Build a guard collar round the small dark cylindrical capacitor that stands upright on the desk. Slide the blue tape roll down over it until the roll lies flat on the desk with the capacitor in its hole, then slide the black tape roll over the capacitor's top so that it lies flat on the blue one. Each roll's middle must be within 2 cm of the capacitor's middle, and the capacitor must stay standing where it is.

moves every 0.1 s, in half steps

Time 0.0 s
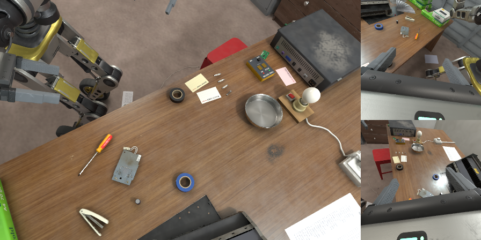C564 R443616323589544514533460414110e366657306 L488634412462547420409498542110e475651504

R500500500500500500480
R504516493502502501500
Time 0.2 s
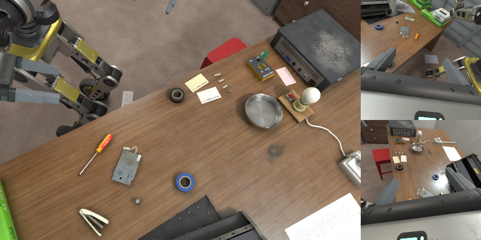C564 R443616323589544514533460414094e366657306 L488634412462547420409498542110e475651504

R509538484504508505500
R517564473506512506500
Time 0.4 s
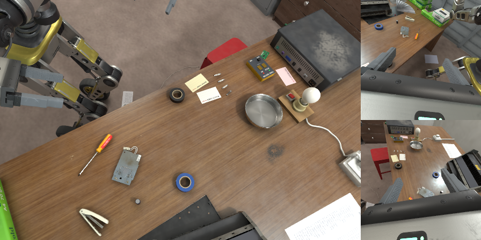C564 R444621321588545511530463412090e365660308 L488634412462547420409498542110e475651504

R526584464508516506500
R534596457511518508500
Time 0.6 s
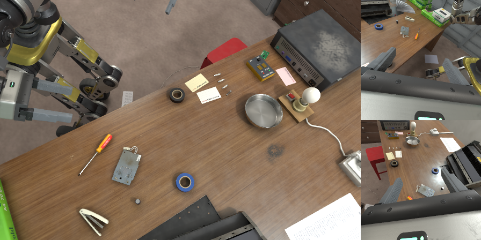C564 R448631317588547508526467409090e363666312 L488634412462547420409498542110e475651504

R541594458511518508500
R547592459509518509500
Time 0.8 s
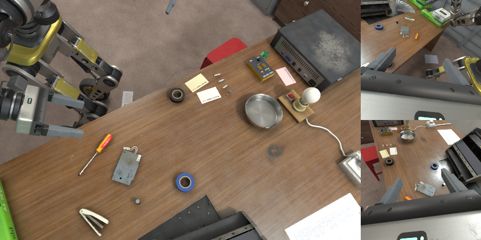C564 R452642312587550504521471406090e362671316 L488634412462547420409498542110e475651504

R553588460510520510500
R559584462510520510500
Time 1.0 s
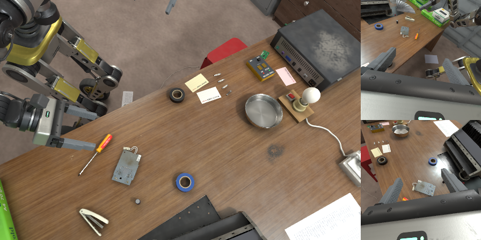C564 R459651308585553500515476404090e361672317 L488634412462547420409498542110e475651504

R564582462510520507500
R570576463510520507500
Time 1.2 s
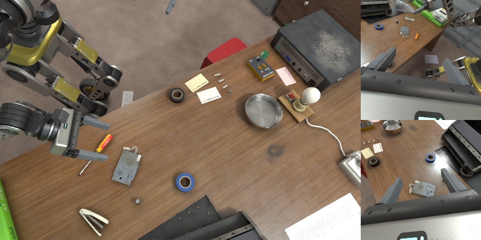C564 R466660304583556496509480402090e362672317 L488634412462547420409498542110e475651504

R574572463511520508500
R580566466511520508500
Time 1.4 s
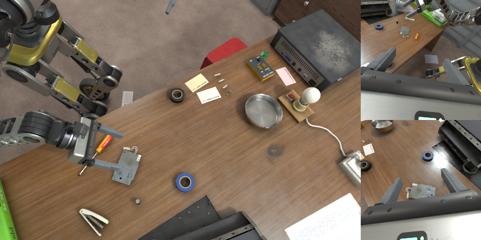C564 R474668300580559492502484401090e366671314 L488634412462547420409498542110e475651504

R583562468509518509500
R586558467509518509500
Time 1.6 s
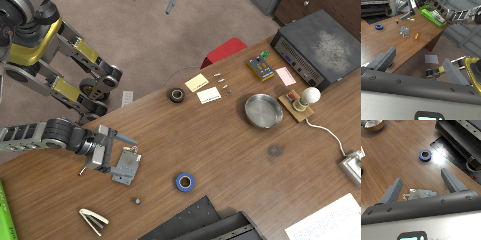C564 R481674298578561490498487401090e372669311 L488634412462547420409498542110e475651504

R588554468511520508500
R591550470511520508500
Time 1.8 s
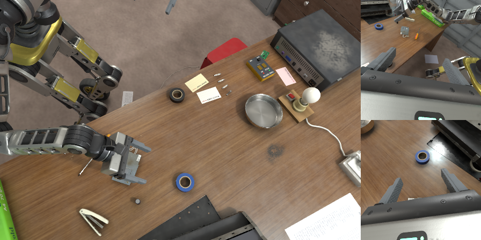C564 R493682294574565487489492401090e382669310 L488634412462547420409498542110e475651504

R595546472510520507500
R596544474510520507500
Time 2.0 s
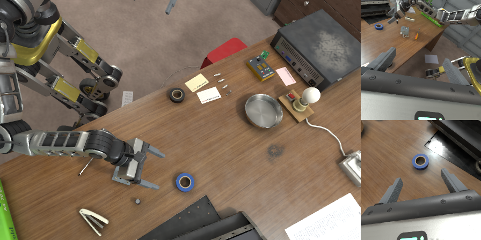C564 R503687291571568484483495402090e393670312 L488634412462547420409498542110e475651504

R596540477510520507500
R586530480510518507500
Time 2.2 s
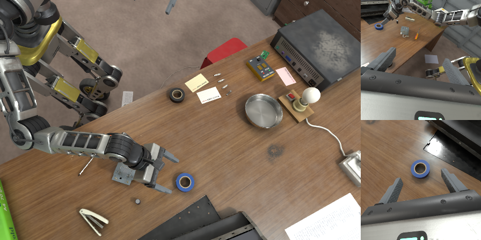C564 R514692289568571482476498403090e406671315 L488634412462547420409498542110e475651504

R565520485507514504500
R540510490504508502500
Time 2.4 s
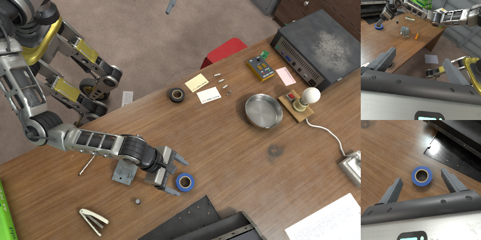C564 R520694288566573481472500404090e414669318 L488634412462547420409498542110e475651504

R516502495502504501500
hold
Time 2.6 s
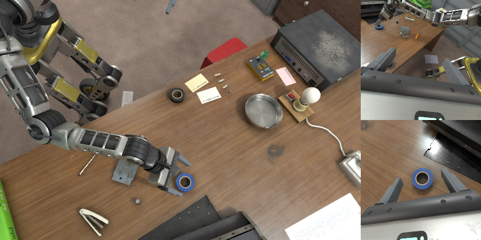C564 R521694287565573480471500404090e417668319 L488634412462547420409498542110e475651504

hold
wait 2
R499500497
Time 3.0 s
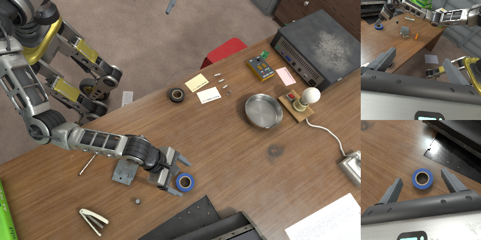C564 R521694287566573480471500404090e417668319 L488634412462547420409498542110e475651504

hold
hold
hold
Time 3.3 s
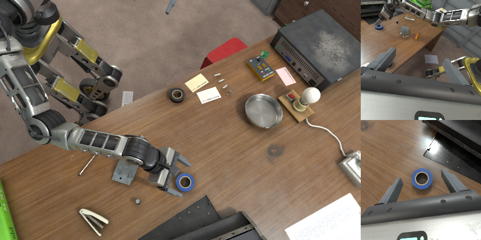C564 R520694287566573480471500404090e417668319 L488634412462547420409498542110e475651504

R505514498
R512530499
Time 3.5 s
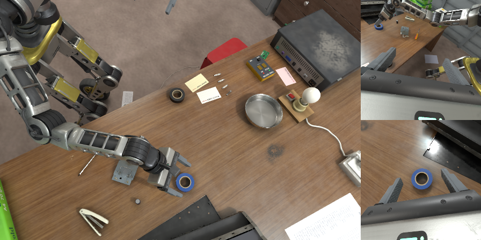C564 R521695287566573480471500404090e417668319 L488634412462547420409498542110e475651504

R513542500
R510544499
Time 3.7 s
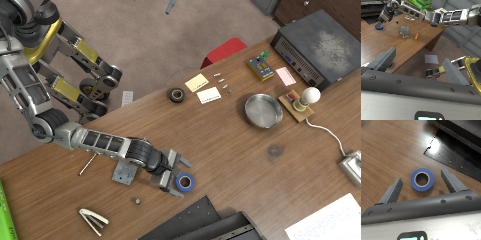C564 R522699287565573480471500404090e419669321 L488634412462547420409498542110e475651504

R507538499
R503528499e507510513
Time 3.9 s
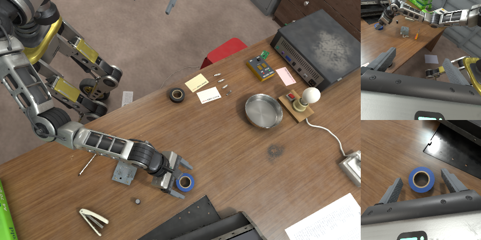C564 R523704287565573480471500404090e420669322 L488634412462547420409498542110e475651504

R500514500
hold
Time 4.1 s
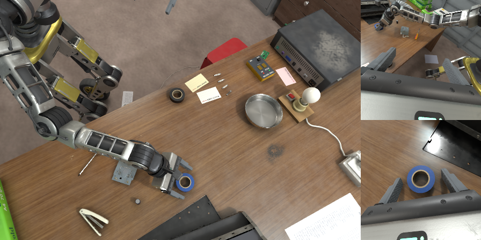C564 R523706287566573480471500404090e420671323 L488634412462547420409498542110e475651504

hold
R500500500500500500460
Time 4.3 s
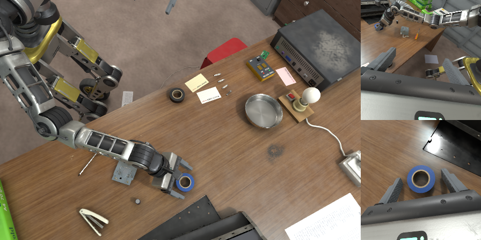C564 R523705287566573480471500404090e420671323 L488634412462547420409498542110e475651504

R500500500500500500460
R500500500500500500460
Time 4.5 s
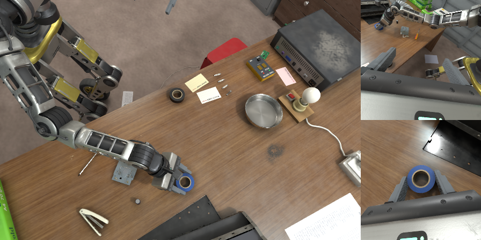C564 R523706287566573480471500404060e420671323 L488634412462547420409498542110e475651504

R500500500500500500490
R500496500500500500490
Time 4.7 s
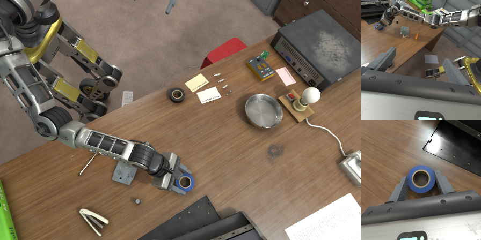C564 R523706287566573480471500404060e420671323 L488634412462547420409498542110e475651504

R500480500500500500490
R495460497
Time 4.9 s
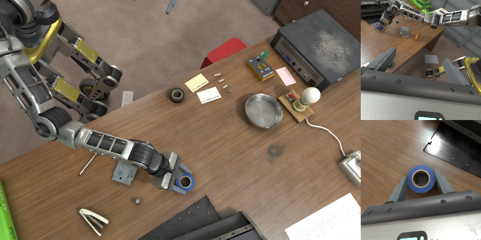C564 R523703287566573480471500404060e420670323 L488635412462547420409497542110e475651504

R476444489500504500500
R456440481500506500500
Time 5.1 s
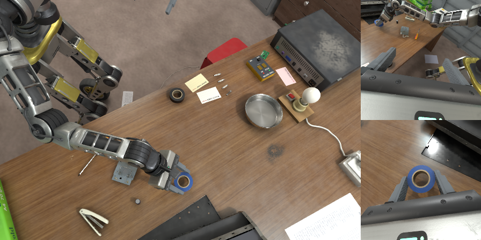C564 R520696285565573479469500405060e418669321 L488635412462547420409498542110e475651504

R434456471500506500500
R420478468502508501500
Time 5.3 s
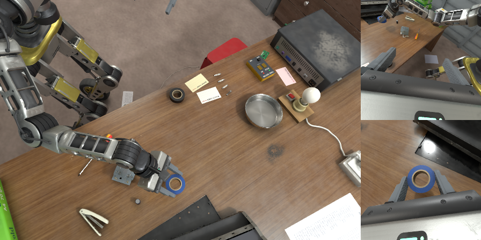C564 R512692282565573477467500406060e412669317 L488634412462547420409498542110e475651504

R412494464502508501500
R412500462500508500500e419504477
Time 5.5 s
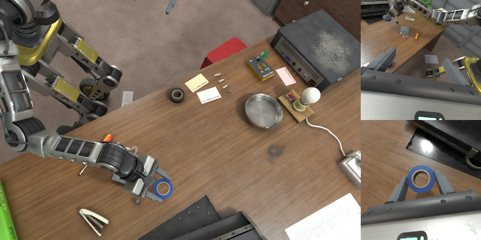C564 R502692278564573475464500407060e403669313 L488634412462547420409498542110e475651504

R413508463500508500500e418504483
R419514465500508500500e423498486
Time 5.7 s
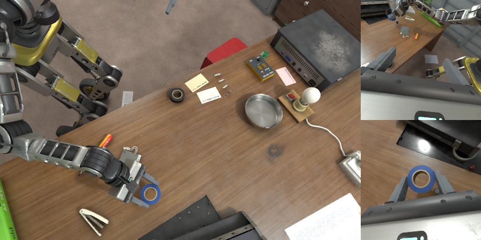C564 R493693274563573473461500408060e394670312 L488635412462547420409498542110e475651504

R436516472e440496493
R456516481
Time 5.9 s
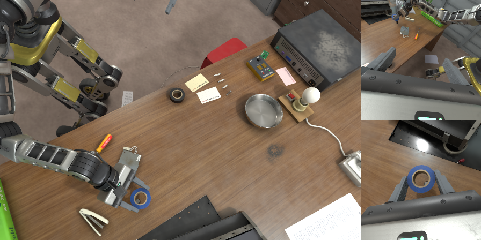C564 R486694271563573473460500408060e387669311 L488634412462547420409498542110e475651504

R480512491499502502500
hold
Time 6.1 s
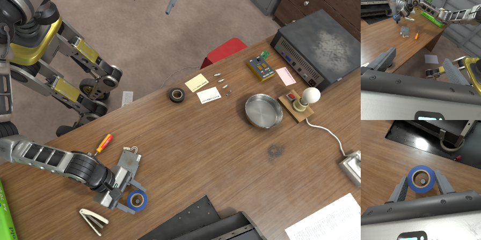C564 R485695271562573472459500409060e384669311 L488634412462547420409498542110e475651504

R500500500
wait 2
R500500500
hold
R501502503
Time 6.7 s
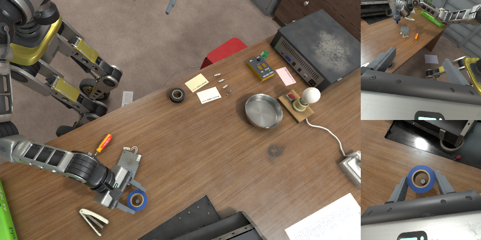C564 R485695271562573472459500409060e384669311 L488634412462547420409498542110e475651504

hold
hold
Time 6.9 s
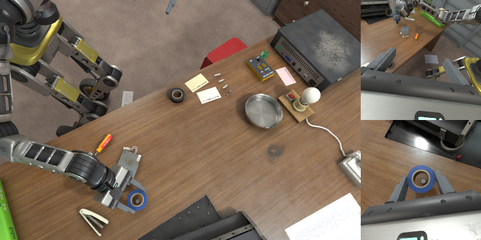C564 R485696271562573472459500409060e384670311 L488634412462547420409498542110e475651504

hold
R498514499
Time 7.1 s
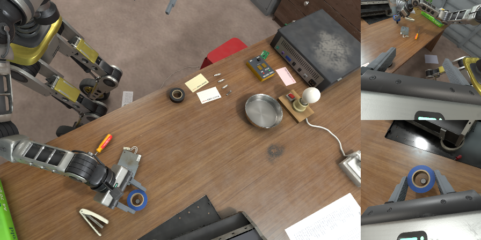C564 R485696271562573472459500409060e384670311 L488634412462547420409498542110e475651504

R499530497
R501538498
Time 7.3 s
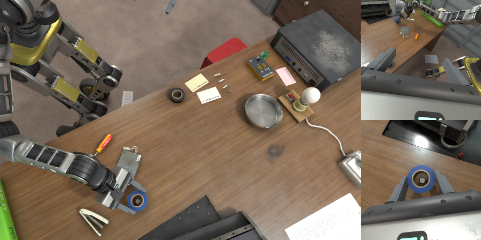C564 R485700271562573472459500409060e384671311 L488634412462547420409498542110e475651504

R500534500
R499528502
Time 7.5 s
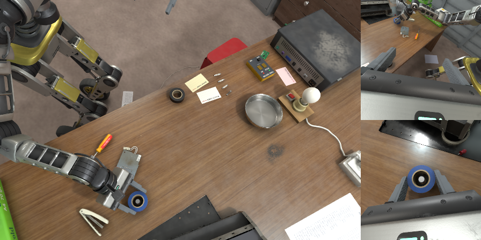C564 R485703271562573472459500409060e384672312 L488634412462547420409498542110e475651504

R498522499
R500512500
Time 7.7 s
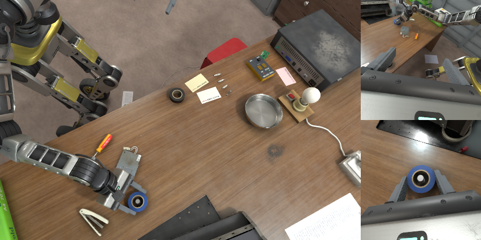C564 R485705271562573472459500409060e384673313 L488634412462547420409498542110e475651504

hold
hold
hold
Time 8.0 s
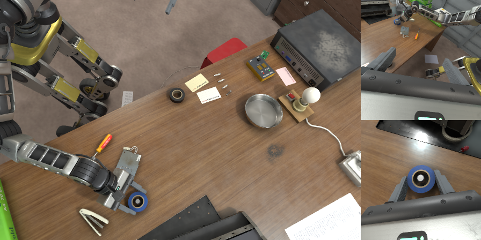C564 R485706271562573472459500409060e384673313 L488634412462547420409498542110e475651504

R500500500500500500530
hold
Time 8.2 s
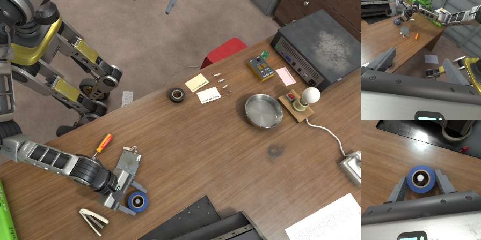C564 R485706271562573472459500409080e384673313 L488634412462547420409498542110e475651504

hold
hold
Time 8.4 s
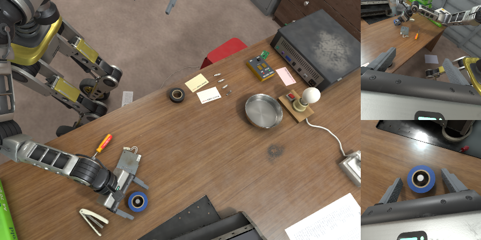C564 R485706271562573472459500409090e384673313 L488634412462547420409498542110e475651504

R497488501
R495464502
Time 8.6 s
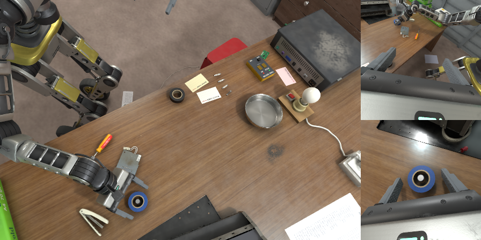C564 R484704271562573472459500409090e384672313 L488634412462547420409498542110e475651504

R502446517500496500500
R517440543500490500500
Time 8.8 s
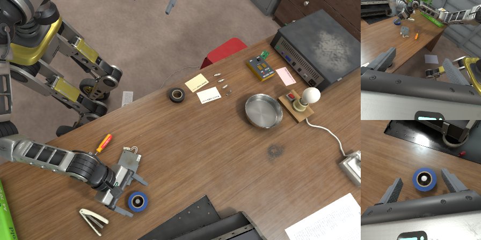C564 R485697274563573473461500408090e383671311 L488634412462547420409498542110e475651504

R531450569500486500500
R543472585502482501500
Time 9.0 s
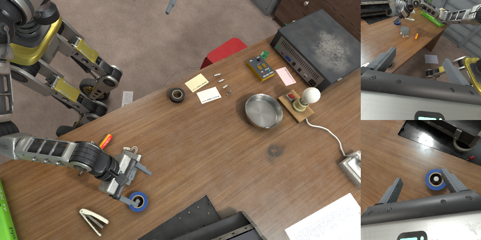C564 R489692282564573477467500406090e385670311 L488634412462547420409498542110e475651504

R550492593502480501500
R551498595500478500500e542520518
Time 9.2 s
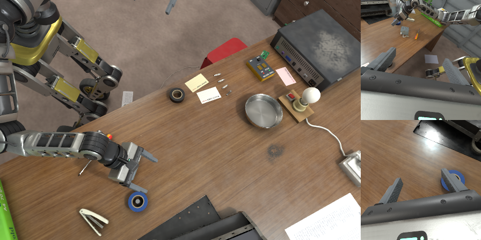C564 R494692292566573482474500403090e389671312 L488635412462547420409498542110e475651504

R548500596500478500500
R544500599502476501500
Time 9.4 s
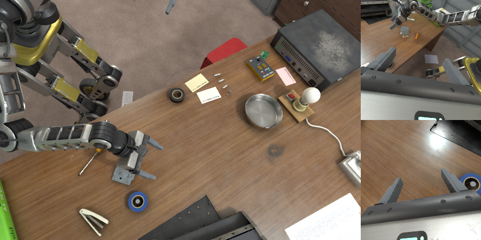C564 R500692303567574488482500402090e393673314 L488634412462547420409498542110e475651504

R539500600500476500500
R533500604500474500500
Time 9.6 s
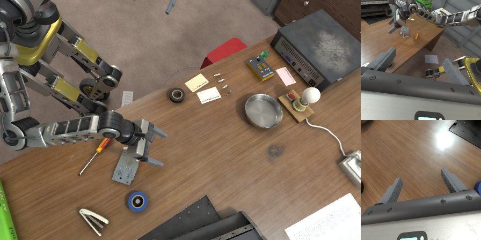C564 R504692314567574494491500400090e397674316 L488634412462547420409498542110e475651504

R529500606502474501500
R523500605501476503500
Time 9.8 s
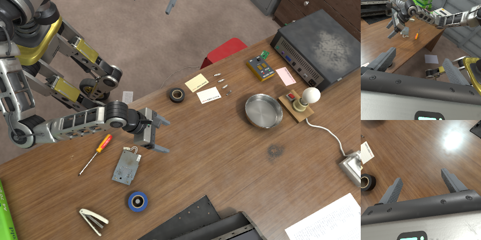C564 R507692326567574501501500400090e401676318 L488634412462547420409498542110e475651504

R516500606499476502500
R510500608500476500500e530518528
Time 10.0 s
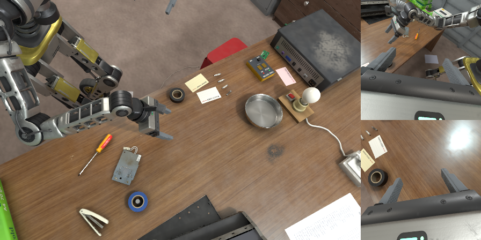C564 R508692337566575506510499401090e405677320 L488634412462547420409498542110e475651504

R510502608502476501500e530520532
R513504607502478501500
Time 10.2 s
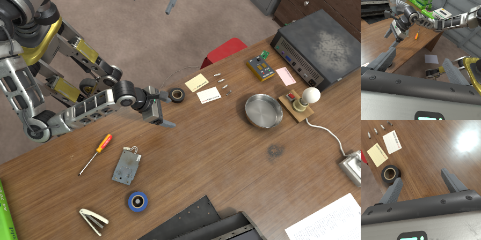C564 R509692349565575513519500402090e408679324 L488634412462547420409497542110e475651504

R516508606500480500500
R518514603500482500500
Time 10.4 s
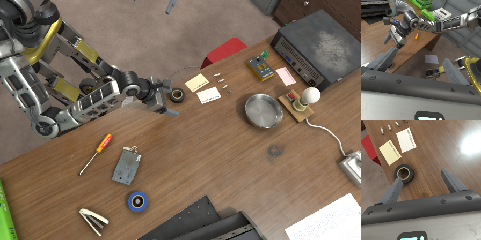C564 R511693361564575517526500403090e412680328 L488634412462547420409498542110e475651504

R519518587502484501500
R518516564500490500500
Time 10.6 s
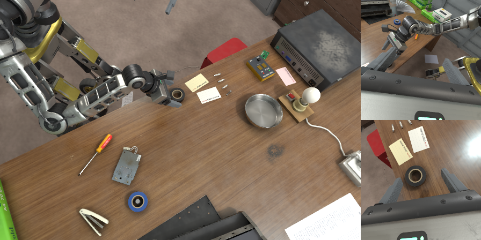C564 R513695369563575521531500405090e416681332 L488634412462547420409498542110e475651504

R512512541500494500500
hold
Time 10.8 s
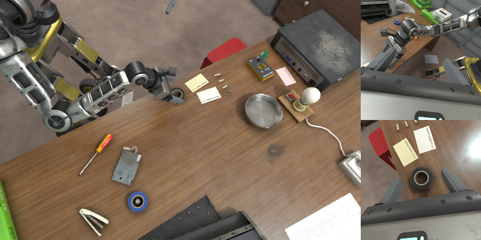C564 R514696373562575522533500406090e418682335 L488634412462547420409498542110e475651504

R501502503
hold
hold
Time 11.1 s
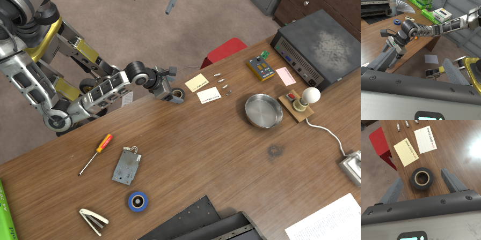C564 R514696373563575522533500406090e418682335 L488634412462547420409498542110e475651504

R505522503
R511542506
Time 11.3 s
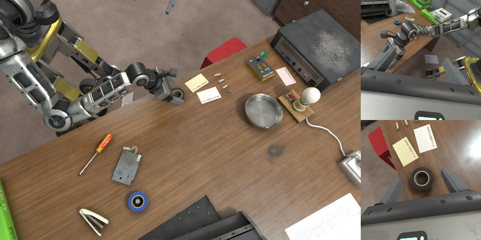C564 R515700374562575522533500406090e418682335 L488634412462547420409498542110e475651504

R511546506
R506536501
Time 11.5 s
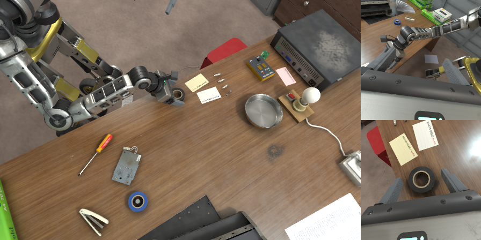C564 R516704374562575522533500406090e418683336 L488635412462547420409498542110e475651504

R500520500
R500506500
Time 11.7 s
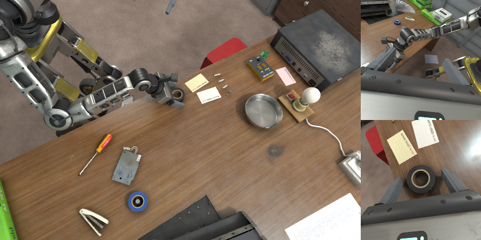C564 R516706374562575522533500406090e417684337 L488634412462547420409498542110e475651504

R500500500
hold
R500500500500500500460
R500500500500500500460
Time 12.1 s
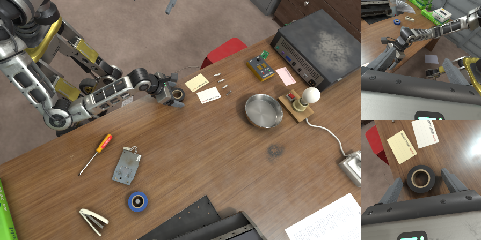C564 R516706374562575522533500406087e417684337 L488634412462547420409498542110e475651504

R500500500500500500460
R500498500500500500460
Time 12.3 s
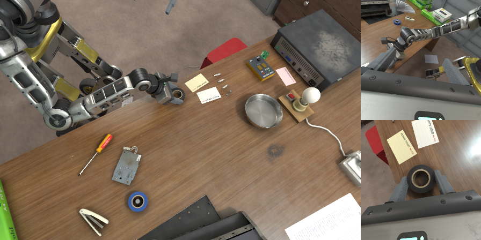C564 R516706374562575522533500406060e417684337 L488634412462547420409498542110e475651504

R500496500500500500490
R501476498500500500490
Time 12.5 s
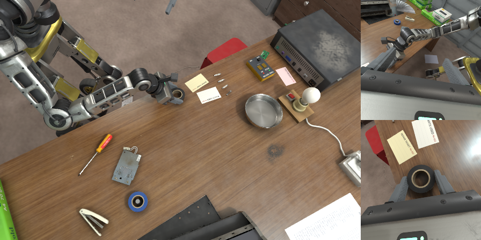C564 R516706374562575522533500406060e417684337 L488634412462547420409498542110e475651504

R500456491500502500490
R497442464500508500500
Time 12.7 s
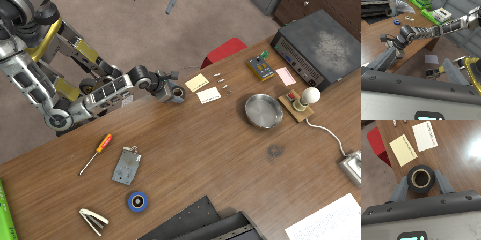C564 R516701373563575521532500405060e418683336 L488634412462547420409498542110e475651504

R494440435500512500500e498482474
R493460412500514500500e486484467
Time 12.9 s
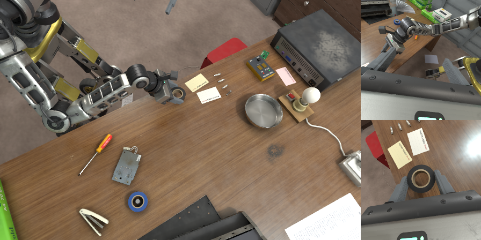C564 R516694367564575519528500404060e418681333 L488634412462547420409498542110e475651504

R491484398500514500500e473486461
R487496393500516500500e466488461
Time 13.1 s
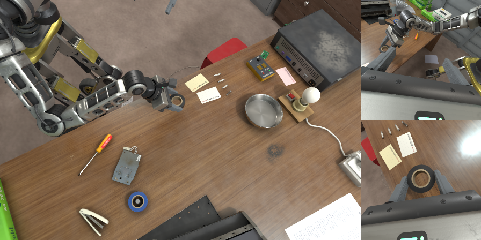C564 R515692356564575515523500403060e415679329 L488635412462547420409498542110e475651504

R485500392500518500500
R483502393500520500500
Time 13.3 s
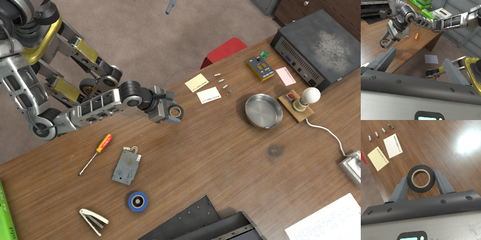C564 R513692344565575511516500401060e411678325 L488634412462547420409498542110e475651504

R478502393499520502500
R473500394500520500500
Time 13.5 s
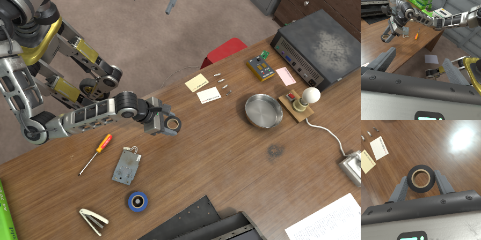C564 R511692332566575506509500400060e407676321 L488634412462547420409498542110e475651504

R470500395500522500500
R465500397500522500500e459490476
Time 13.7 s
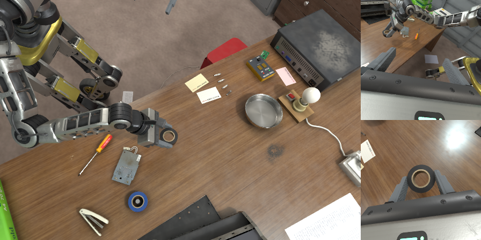C564 R507692320566575501501501400060e403675318 L488634412462547420409498542110e475651504

R458500400500520500500e457490479
R452500404499520502500
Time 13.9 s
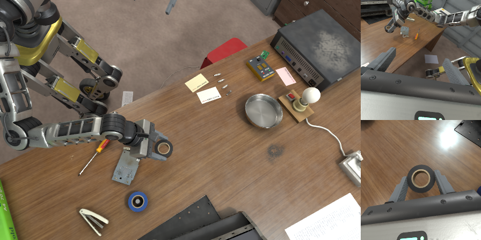C564 R503692309566575496493501400060e398674315 L488635412462547420409497542110e475651504

R449500405497520501500
R449502405498518499500
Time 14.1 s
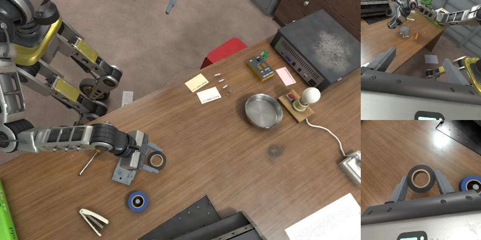C564 R497692299565575490485500401060e393671313 L488634412462547420409498542110e475651504

R451504405500516500500
R455508403500516500500
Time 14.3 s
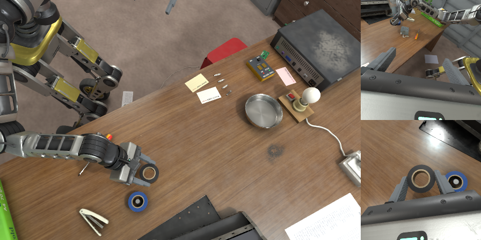C564 R492693288565575487479500402060e388669310 L488634412462547420409498542110e475651504

R459514408500514500500
R468516424500510500500e488496496
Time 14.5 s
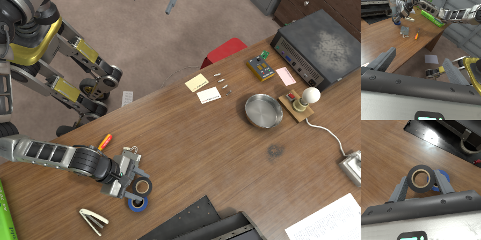C564 R487694278564575483474500403060e385667309 L488634412462547420409498542110e475651504

R479512446500508500500
R492508473
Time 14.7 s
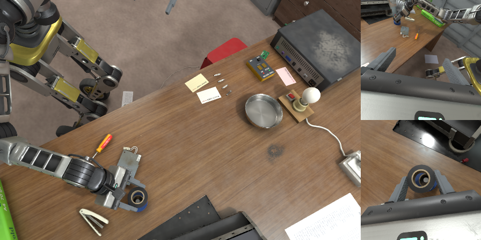C564 R485696272564575482471501404060e384667309 L488635412462547420409498542110e475651504

hold
R500500500
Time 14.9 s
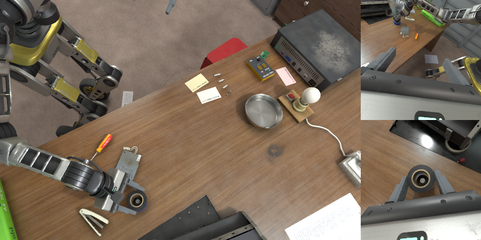C564 R485696271563575481471500404060e384667309 L488634412462547420409498542110e475651504

hold
R500502500
R500512500
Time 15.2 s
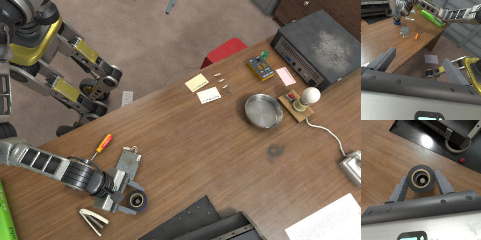C564 R484696271563575481471500404060e384667309 L488634412462547420409498542110e476651504

R502524501
R502528501
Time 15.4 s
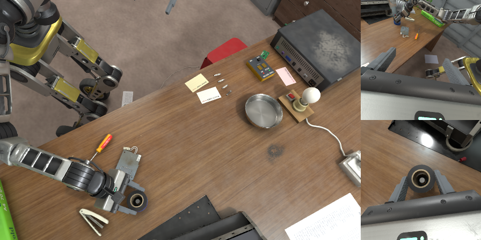C564 R485699271563575481471500404060e384668310 L488634412462547420409498542110e475651504

R502522501
R499512502
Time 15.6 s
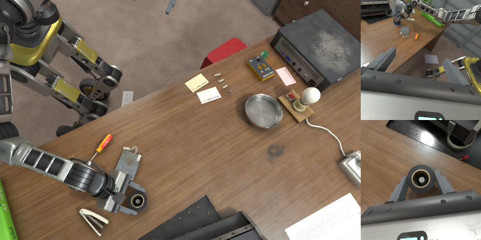C564 R485701271563575481471500404060e385669310 L488634412462547420409498542110e475651504

hold
hold
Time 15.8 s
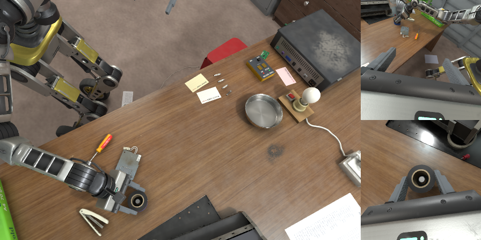C564 R485701271563575481471500404060e384669310 L488634412462547420409498542110e475651504

hold
R500502500500500500530
hold
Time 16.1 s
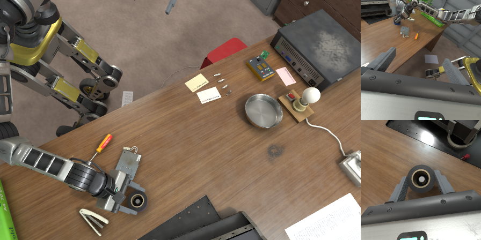C564 R485701271563575481471500404070e384669310 L488634412462547420409498542110e475651504

hold
hold
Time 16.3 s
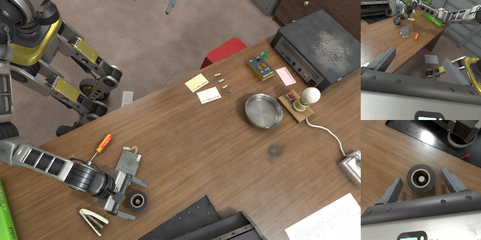C564 R485702271563575481471500404090e384669310 L488635412462547420409498542110e475651504

R498488499
R495468502
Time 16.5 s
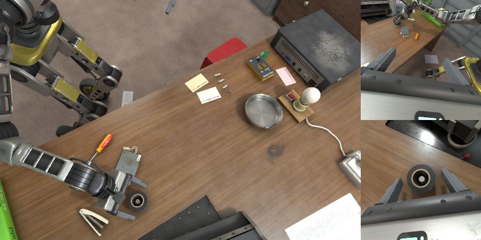C564 R484701271563575481471500404090e384669310 L488634412462547420409498542110e475651504

R484446505
R467430510
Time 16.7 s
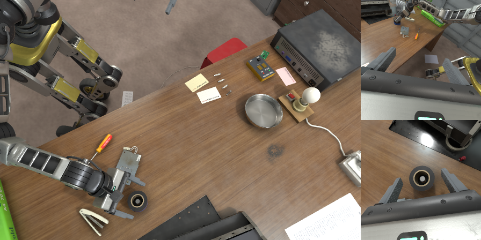C564 R483695271564575481471500404090e382667309 L488634412462547420409498542110e475651504

R454426514e457472488
R443432517e451480494
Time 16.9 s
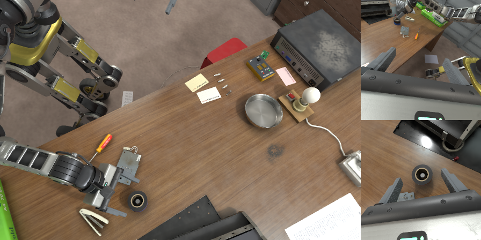C564 R478687273564575481471500404090e377663307 L488634412462547420409498542110e475651504

R443446517e454488500
R454462514
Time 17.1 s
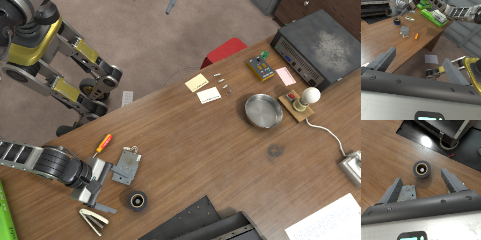C564 R472681275564575481471500404090e372662307 L488635412462547420409497542110e475651504

R470478509
hold
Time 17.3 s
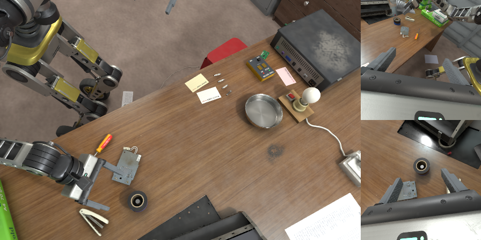C564 R468678276564575481471500404090e369662308 L488634412462547420409498542110e475651504

hold
hold
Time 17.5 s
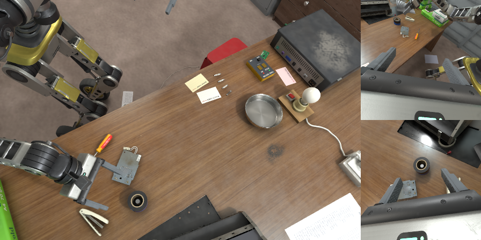C564 R468678276563575481471500404090e369662308 L488634412462547420409498542110e475651504

R500498500
hold
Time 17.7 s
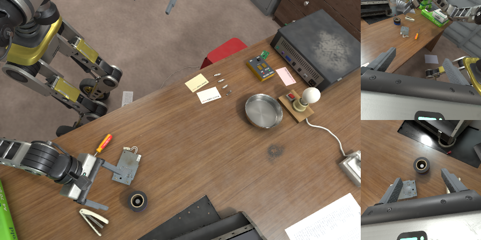C564 R468678276563575481471500404090e369662308 L488634412462547420409498542110e475651504

hold
hold
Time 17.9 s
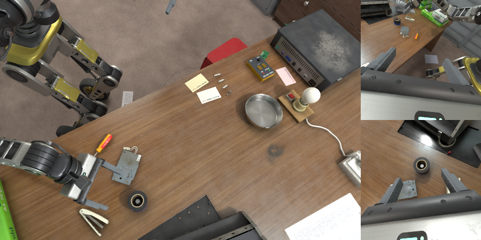C564 R468678276563575481471500404090e369662308 L488634412462547420409498542110e475651504

hold
hold
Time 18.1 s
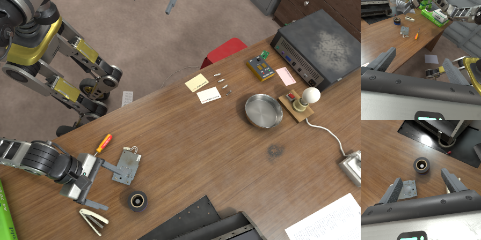C564 R468678276563575481471500404090e369662308 L488634412462547420409498542110e475651504

hold
hold
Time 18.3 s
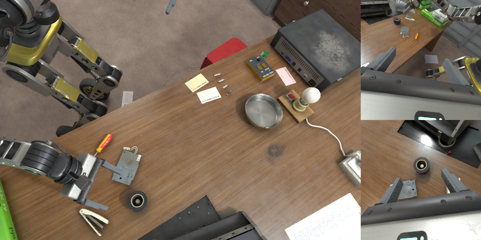C564 R468678276563575481471500404090e369662308 L488634412462547420409498542110e475651504

hold
hold
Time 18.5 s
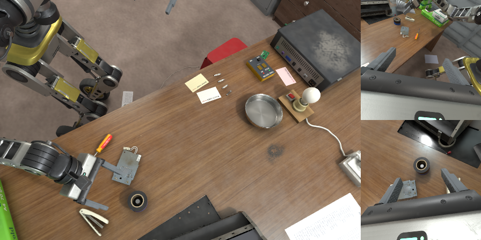C564 R468678276563575481471500404090e369662308 L488634412462547420409498542110e475651504

done
